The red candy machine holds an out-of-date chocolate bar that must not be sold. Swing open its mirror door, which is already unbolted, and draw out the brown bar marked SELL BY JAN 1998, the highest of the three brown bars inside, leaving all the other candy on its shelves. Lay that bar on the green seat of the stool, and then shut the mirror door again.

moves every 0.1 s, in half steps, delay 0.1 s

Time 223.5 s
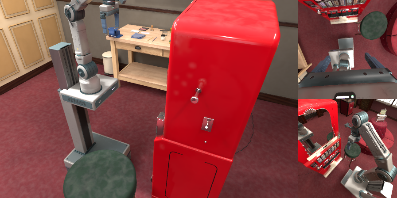C535 R452585529500600499461499408110e391572574

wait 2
R499498497498500499500
R499498494495500497500
R498496492492502494500
R495494489489502491500e478502504
R494492484486502488500e472502503
R493490478484502487500e466504501
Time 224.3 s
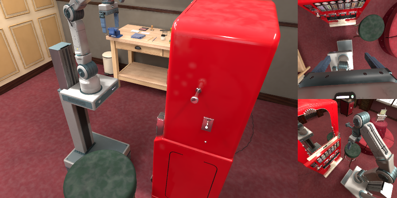C535 R452584527505600493460496409110e387572575

R493488471482502483500e464504500
R493486467482502481500e458506498
R489484459480502479500e451508494
R486482452480502477500e446508488
R489484445481502475500e443512481
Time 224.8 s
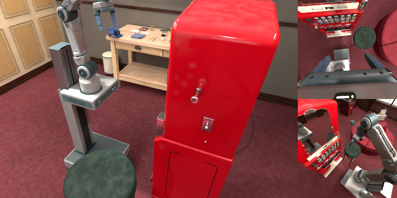C535 R450581519520595477457488411110e376574573

R491484438482502473500e444514472
R494488431482500473500e442518464
R495490425483500472500e442520454
R500496418486500471500e445524446
R506504412487498472500e450526438
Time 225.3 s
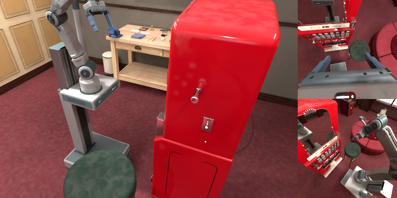C535 R448578504540585464453485413110e364577566

R517514410489496473500e456528429
R526522411491496474500e462530424
R533530414494494477500e472532419
R543538418496494478500e481534417
R553546425497492479500e491536417
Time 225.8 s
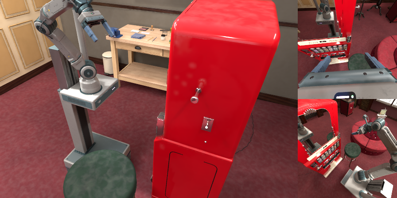C535 R454583479561569460454490412110e354586542

R560554432498492482500e497536418
R565558442498492484500e505536421
R570560453500490486500e511534426
R571562463501490488500e517532432
R567560472499490490500e520530438
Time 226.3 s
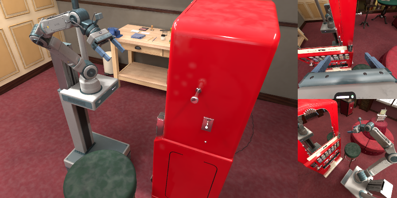C535 R469595465573559465459495409110e355593526

R563556482501492491500e521528447
R555550489503492492500e520524456
R548542493502492494500e520520463
R538534497501494496500e516516472
R529526500499496497500e512512479
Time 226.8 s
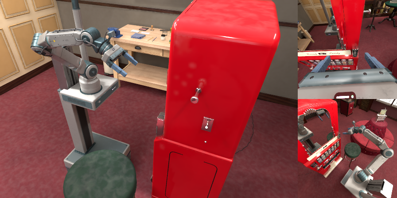C535 R485609460579554472467499406110e361600512

R516516501
R507506500
hold
hold
hold
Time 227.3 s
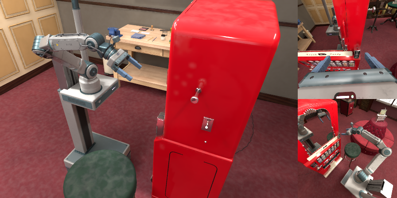C535 R489613460580553473469500405110e363602510

Re497518483
Re497540462
R500502500e498556448
Re502562446
Re508566445
Re515568445
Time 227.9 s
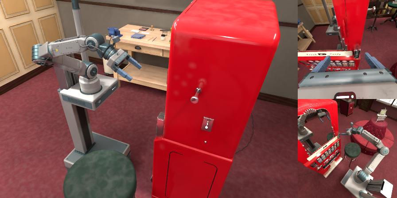C535 R489613460580553473468500405110e362612501

Re521570447
Re529570450
Re523550465
hold
hold
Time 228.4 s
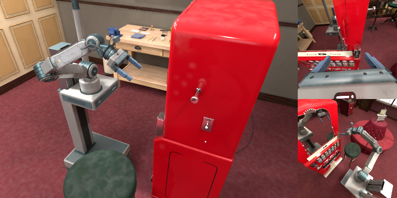C535 R489613460581553473468500405110e368629488

hold
hold
R518500495500500500460
R536498493500502500460
R561494488501506498460
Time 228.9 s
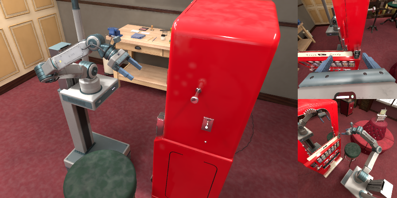C535 R491613460581553473468500405080e368629488

R579492483499508497460e567478494
R589490478498508496463e582480492
R593494476497508498500e585484495
R583494476498506499500
R569496476
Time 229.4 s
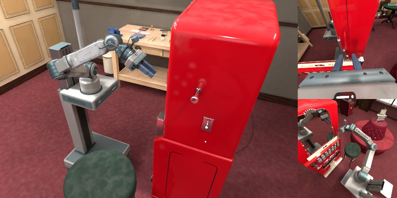C535 R512611455580551467462500407028e386623486

R552498480499502497500
R541500482
R534498485
R531498487
R519500493
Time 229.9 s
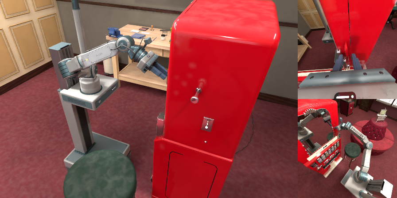C535 R524610450580550467461500408028e400622487

hold
hold
R498500499500500500472
R500500500
hold
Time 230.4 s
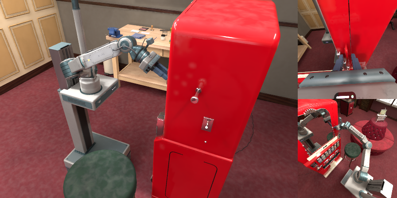C535 R526611450580550467461500408011e403622487

hold
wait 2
R487500506500502500500
R471500514e469498499
R452498525500504500500e450496500
R435498536502506501500e432492505
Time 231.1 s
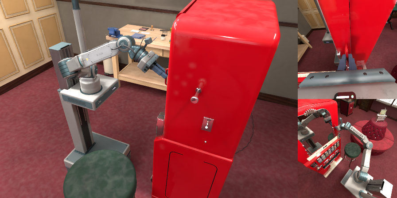C535 R523611451579550465460500408008e400622487

R419498549502506501500e413486511
R409498560500506500500e403486519
R404498571500506500500e400486527
R407496575500506500500e405488530
R412496578e411490532
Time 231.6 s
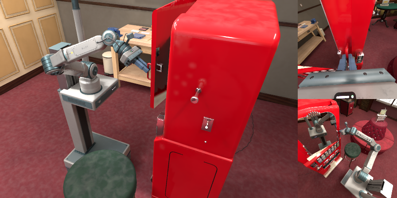C535 R499611468577550460454500411008e373618492

R417496581500502500500e417494534
R420496586e423498535
R424494591e431500535
R429494595e436502534
R433494600e443502531
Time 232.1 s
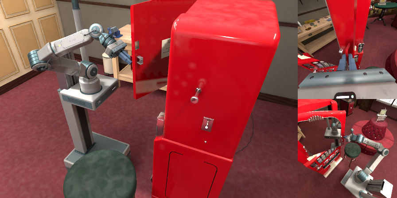C535 R480611487576551459452500412008e357617499

R438494603498496499500e450502531
R443494606498494499500e457502529
R449492608498492499500e466502525
R454492611500492500500e474496524
R460492613500490500500e484492520
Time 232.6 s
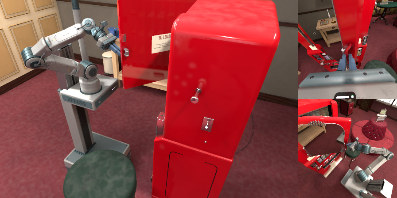C535 R465611514577551461455500411008e345617507

R465492616498490499500e489486519
R471492618498488499500e498480518
R478492620498486499500e505474518
R484490621498484499500e514468519
R490490623498484499500e523460520
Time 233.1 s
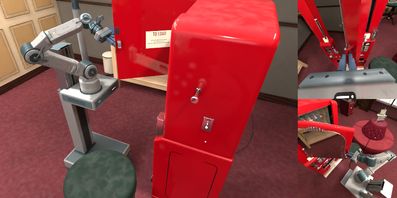C535 R457612543580551468463501407008e342613513

R496490625497482498500e530454523
R503490625497482498500e535448526
R510490622497480498500e540446529
R514490613498480499500e542448531
R515490589498484499500e535458526
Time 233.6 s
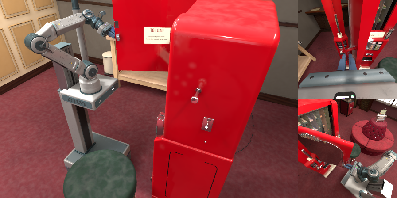C535 R456612573584551480476501403008e349601519

R511490563497488498500e527470521
R507490533
R504490512
R502490501498496499500
hold
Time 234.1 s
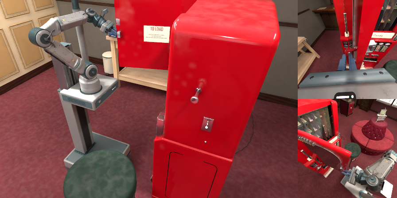C535 R458612584585551485482500402008e355595524

hold
R502490501498500499510
hold
hold
hold
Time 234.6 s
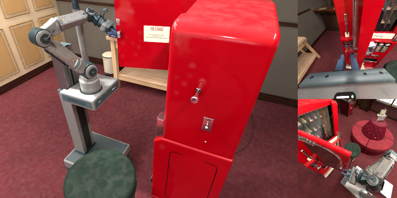C535 R458611584585551485483500402018e355595524

R497500501
R481500504
R462500506
R443498503501500498500
R433498492e476536472
R444498455502502494500e470558451
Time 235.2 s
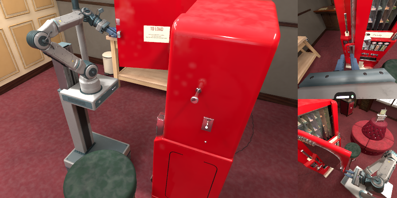C535 R449610585585550485483500402018e352598522

R463496415504504491500e463582437
R483494390509508487500e461594436
R500492389513510484500e469592443
R527488398517510482500e478576457
R553486403522512478500e490558469
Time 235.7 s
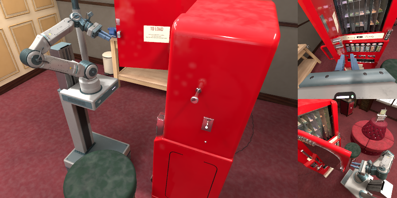C535 R443609562589542484478510403018e344618508

R572484411524512475500e500536478
R582484420527510475500e507520483
R591482429528510476500e517502485
R597482435528510476504e526490486
R599482441530508477500e538480487
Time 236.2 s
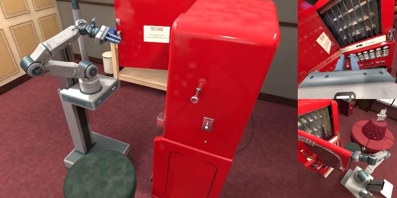C535 R463605541595527484474537411021e344627501

R602480445532508478503e546472485
R604478449533510479500e558464486
R604476452532510481503e569464484
R605476458534510482500e581468480
R605474458534508482504e589474478
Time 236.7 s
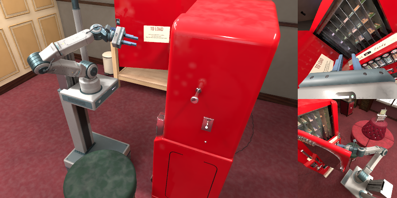C535 R489600528597515483477564427028e358620497

R608474461534508482500e595480477
R608474461536508483503e601486479
R608474464536510483500e607492480
R607474466534510485500e609498484
R608472469534508485500e612504488
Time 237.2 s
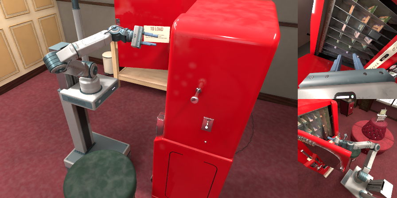C535 R517594518598507479484586453035e382616491

R608472469536508483500
R608472469536508483500
R607472470534508485500
R603470473534506485500
R596472475532506485500
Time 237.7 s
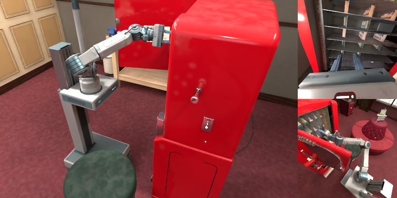C535 R544587510597502475493598483035e410618490

R573478481525504488500
R546484490516504491500
R521488495508502496500
R509492497504502498500
R506496499
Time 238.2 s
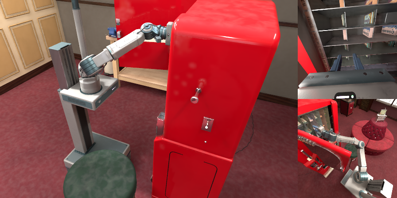C535 R558583507596500472500600499035e427621493

R504498501501500498500
hold
hold
hold
R516498494
R535498487
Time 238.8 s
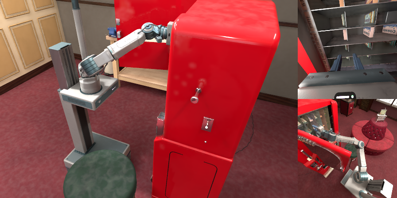C535 R559583507596500472500600500035e428621494

R561498481
R576498476
R583498474
R581500472
R566502477
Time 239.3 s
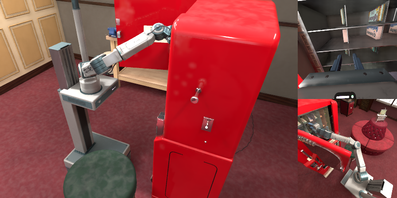C535 R574582502596500472500600500035e441622500

R552500484500500500497
R541498486
R538498487
R537500488
R531500490
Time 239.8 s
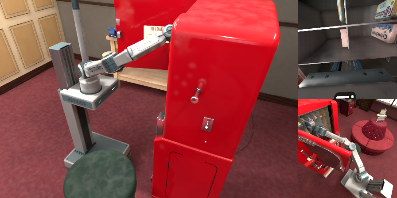C535 R588582497596500472500600500032e454624509

R519500493
R507500497
hold
hold
R499500502498500499483
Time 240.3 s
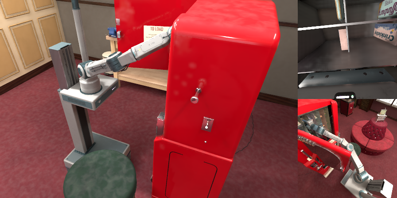C535 R592582496596500472500600500032e458624513

hold
hold
hold
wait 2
R491500503
R480500508
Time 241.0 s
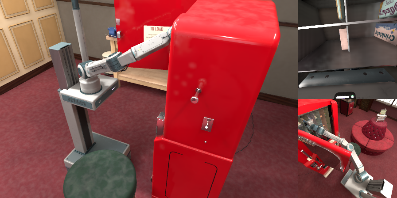C535 R592582496596499472501600499018e458624512

R471500512
R467500514
R468500512
R471500512
R479500510
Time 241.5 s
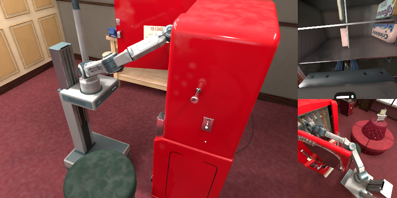C535 R586582499596499472501600499018e451623507

hold
R493500503502500501495
hold
hold
R500502500502500501497
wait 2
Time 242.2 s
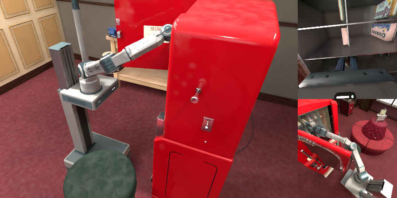C535 R584582499596499472501600500015e450623506

R483500508499500502500
R463500516
R441498523
R431496528
R426496532
R423496535
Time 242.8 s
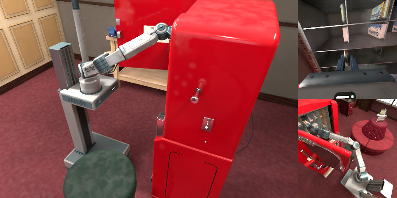C535 R572582504596499472500600499015e437620499

R414496539
R404496542
R396498541e421494474
R394506532497498501500
R397524510489494502500
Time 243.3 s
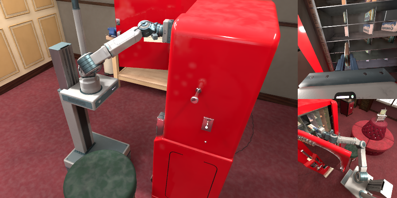C535 R551581513596499472500600499015e422618493

R401540489482490502500
R415554465477488502500
R430564446474486502500
R441570437472486503500
R444570433470486502500e387540492
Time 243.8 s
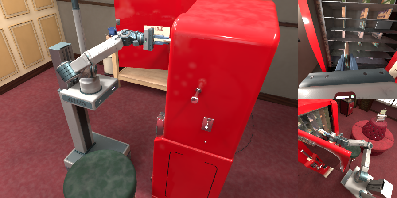C535 R527592509598497480500599483015e397628484

R444570433471486500500e388526505
R442570435474488502500
R442574435479490503500
R442574435482494505500
R440576438488496507500
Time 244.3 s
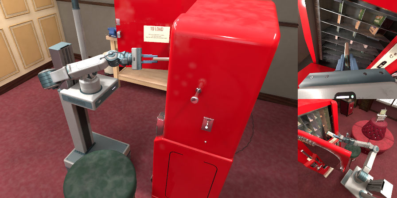C535 R511613490600495493502591459015e366638485

R439574440493498507500
R437576439498500511500
R439578437499504512500
R437578439504506512500
R436580440507508514500
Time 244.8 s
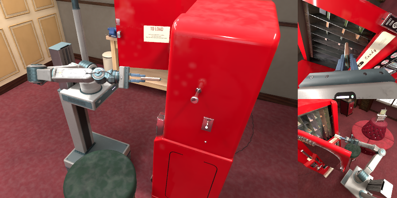C535 R496633474600503493494589455015e349631495

R435580439509510516500e474454543
R435580442512510515500e481464535
R434580441516512516500e489466531
R434580441518514517500
R433582445519518518500
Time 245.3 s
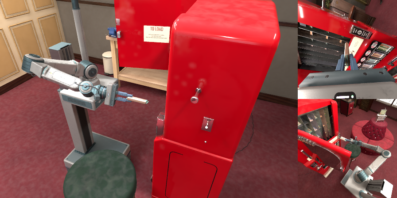C535 R481652460598516486480591464015e345623503

R433582445522520517500
R431582444523522516500e508474513
R431582444525522517500e514478507
R431584444525524517500
R431582444525524517500
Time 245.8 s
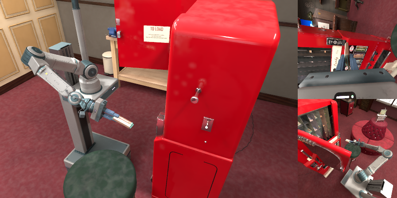C535 R463673445591534475462592488015e346616507

R430582446526526515500
R430582446524526514500
R430584446525526512500
R432586450524526511500e527508475
R441592455521524512500e516526470
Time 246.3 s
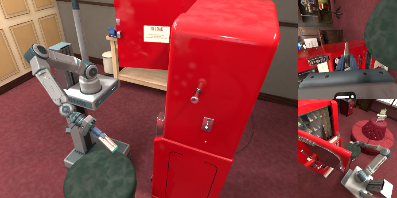C535 R445695430578551465452586518015e353613505

R448600463518522509500
R460604471514516507500
R471602478511512505500
R483588489507508504500
R490570493
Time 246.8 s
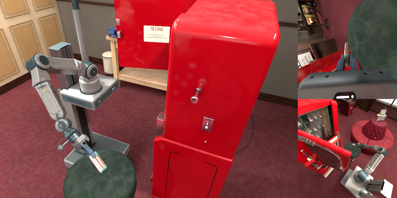C535 R434720421568562462450578538015e355624496

R496554499502502501500
R498542499
R500524500
R500508500
hold
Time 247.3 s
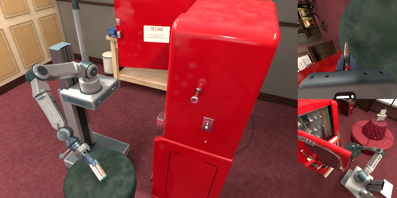C535 R432734420567564461450577541015e353635492

hold
R500512500
R499524502
R499532502e483538496
R500528500
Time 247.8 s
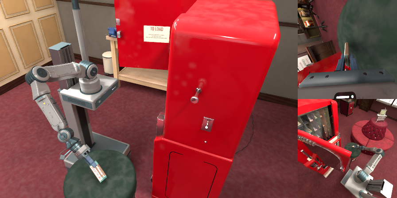C535 R432737420566564461450576541015e352638491

R502516501
R500506500500500500514
hold
hold
R502498501
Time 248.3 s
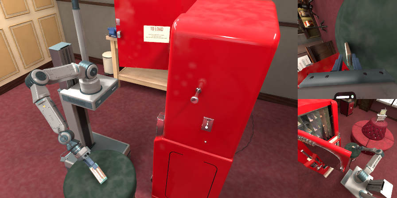C535 R432740420567564461451577541029e350642490

R501500503
R497510505
R491520506
R490526508
R490530508
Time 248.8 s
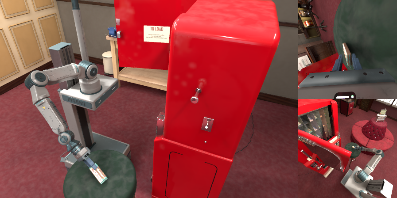C535 R431743421567564461450577541029e348645491

R493530507
R494526506
R498514503
hold
R500500500
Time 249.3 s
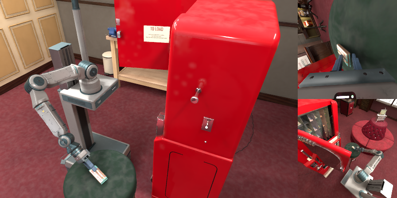C535 R429748422567564461451577541029e346651491

hold
hold
hold
hold
hold
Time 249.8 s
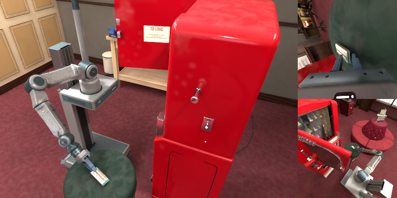C535 R429749422567564461450577541029e346651491

hold
hold
R492484509
R483468518
R478450529499500502500
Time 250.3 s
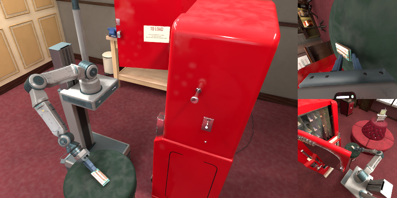C535 R429747423567564461450577541029e345650491

R484438538496500502500
R507426548494500506500
R530420556492500509500e453480545
R548420561491500511500e461492537
R555422558491502511500e476494525
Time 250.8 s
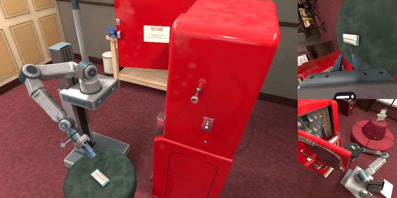C535 R431727436562565457446576537029e334640503

R558422558489500512500e493484514
R558422558489500512500e508470506
R558422558489500512500e521452502
R558422558491500511500e534442499
R558422558491500513500
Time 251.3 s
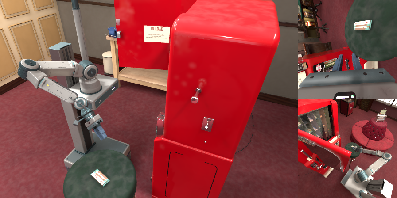C535 R445707452555567450438573530029e337631505

R556422559491500513497
R555420561491498513500e559414513
R553420562491496513500e563406525
R548420566491494513500e563402540
R544420568491492513500e555406554
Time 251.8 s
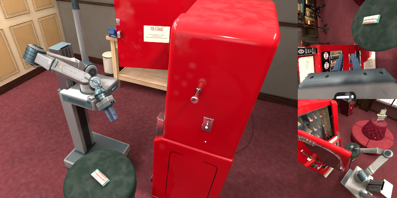C535 R459686468548569446429567523026e352608510

R539418572491488513500
R534418576490484515497
R525420577490482515500
R520422581488478514497e496466560
R512422583487474516500e474490538
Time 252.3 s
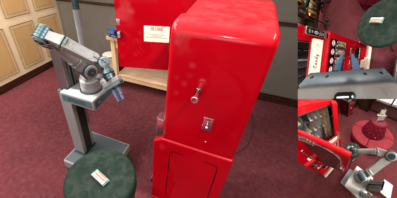C535 R466668486546570445420559509021e359592525

R505424585487470516500e462508520
R498428585487468516500e454522508
R492430584487466513500e453532495
R484434581487466513500e453538488
R479440578488464511500e457540481
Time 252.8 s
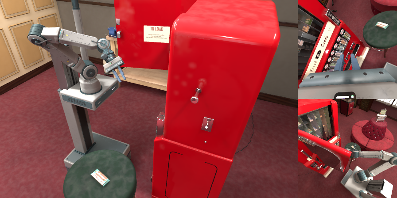C535 R466649508551570450415548479021e350594531

R476446575486464510500e461544476
R473450573486462510500e466544472
R469454571487462508500e472546469
R468454570486464507500e478542468
R468454570486464507500
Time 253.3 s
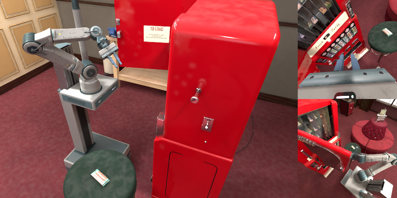C535 R458636528560569459423535447021e340604525

R469454571487464506500
R471454572485462504500e501526469
R470454574485464504500e510518468
R470456576483464503500e516510472
R472456578484464502500e518502476
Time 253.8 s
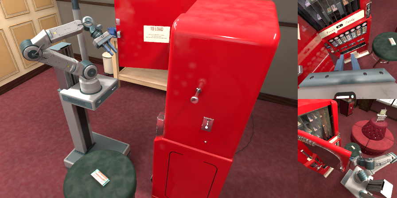C535 R449623549569566470445521419021e340611517

R473456580484464499500e522496481
R475458584482466498500e526488486
R481464593480466494500e529478496
R488468598481470489500e530470506
R496476592483476486500e523466516
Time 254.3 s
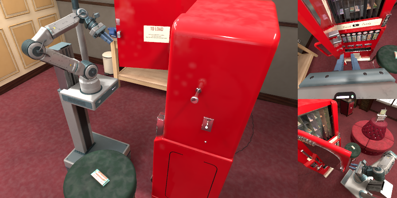C535 R443615569577561481470508405021e345608515

R504486580486482486500e518466524
R512492561491488489500e515470524
R515494542494492491500e513478521
R512496522
R504498508499498497500
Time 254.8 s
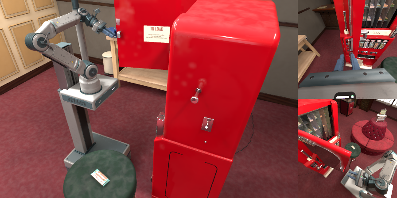C535 R445612586585551485482500402021e350599521

hold
hold
hold
hold
R515500496
R532500492
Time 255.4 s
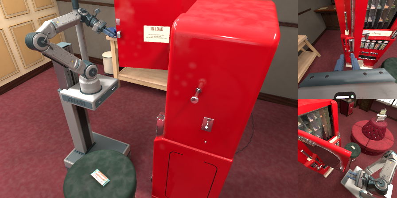C535 R445612587585550485483500401021e350599521

R544500491
R546500492
R542500492e517484507
R534500492
R522500496
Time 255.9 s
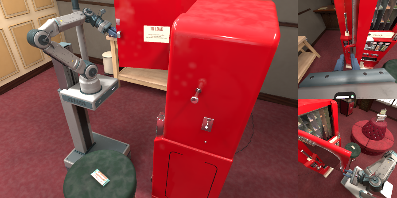C535 R456612585585551485483500401021e354595524

hold
hold
R500500500500500500479
R500500500
hold
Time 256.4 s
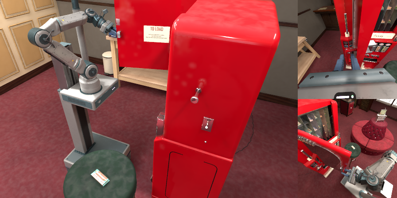C535 R458612584585551485483500401010e354595524

hold
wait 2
R498494482498502499500
R495492458498504499500
R491490424498510499500e476536472
R490490400498514499500e468548464
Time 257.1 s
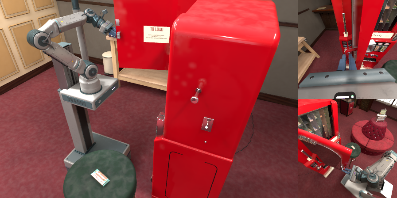C535 R457612577584551483480500402008e351599521

R493490385498514499500e464554464
R498490381498514496500e463556468
R504492380498514496500e468552472
R508492380498512496500e475546476
R515492380497512498500e481540478
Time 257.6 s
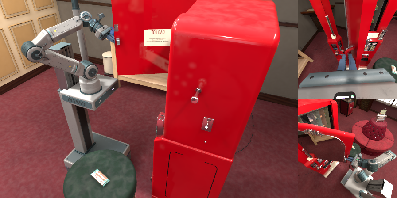C535 R457612547582552474470501405008e344613512

R520492381497512498500e490534479
R525492384498510496500e497528479
R529492385498510496500e503520481
R535494386498510499500e511512481
R540494390498508499500e519508479
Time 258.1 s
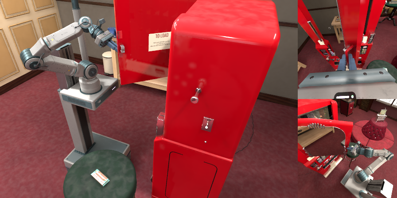C535 R463611520580551468463500407008e343619507

R545494393498506499500e527504477
R550494394499506497500e534502475
R555492397498506499500e539498473
R560492400498506499500e548494472
R565492404e555494472
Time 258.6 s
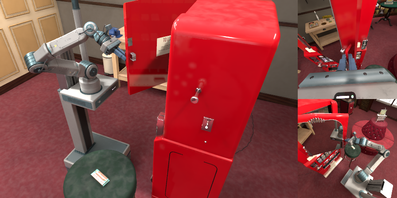C535 R476611493578551465459500409008e351621500

R568494406e561496471
R572494411e568498471
R577494414e575498471
R582494418e581498472
R586494423499500497500e587502474
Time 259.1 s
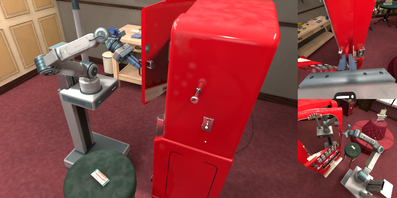C535 R498611469578551464458500409008e373620491

R588494426e592504477
R588496434499498497500e594506481
R577496446e585506487
R563496460500498500500
R545496472
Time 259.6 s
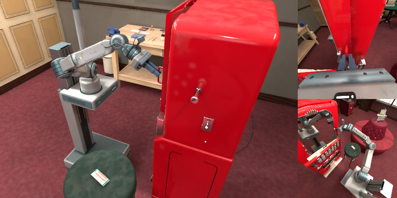C535 R517611454579550465460500408008e391622487

R535496480
R527496485501500498500
R523496487
R516496491
hold
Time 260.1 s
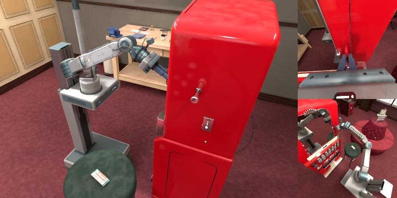C535 R526611450579551467461500408008e404622487

hold
R498498499501500498520
hold
hold
hold
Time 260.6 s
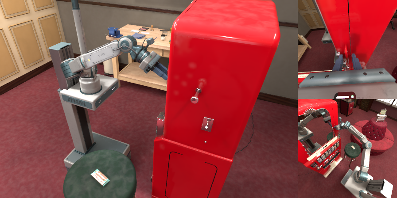C535 R526610449580550467461500408028e403622487

R499500502
R486500507
R469500513500500500506
R446498524e443500498
R431496531500500500526e428500500
R418492536e417498505
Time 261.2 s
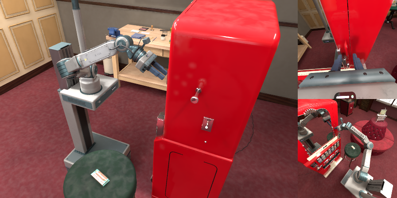C535 R518610453580550467461500408049e393622487

R414490539500500500521e414498510
R415492537e419500513
R424492534500500500509e428502514
R443494524e449504512
R462496518
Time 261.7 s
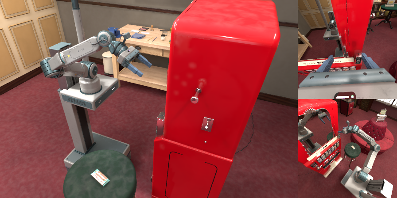C535 R499609461580550466461500408090e375622489

R482500509
hold
R500500500
hold
hold
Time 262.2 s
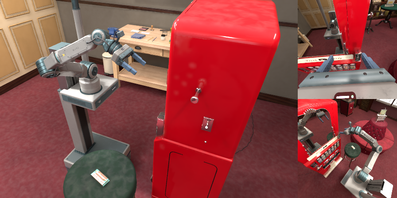C535 R494608463580550466461500408090e371623490

hold
hold
hold
hold
hold
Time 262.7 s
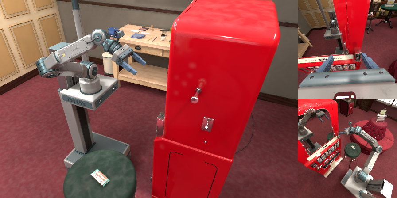C535 R494608463580550466461500408090e371623490

done
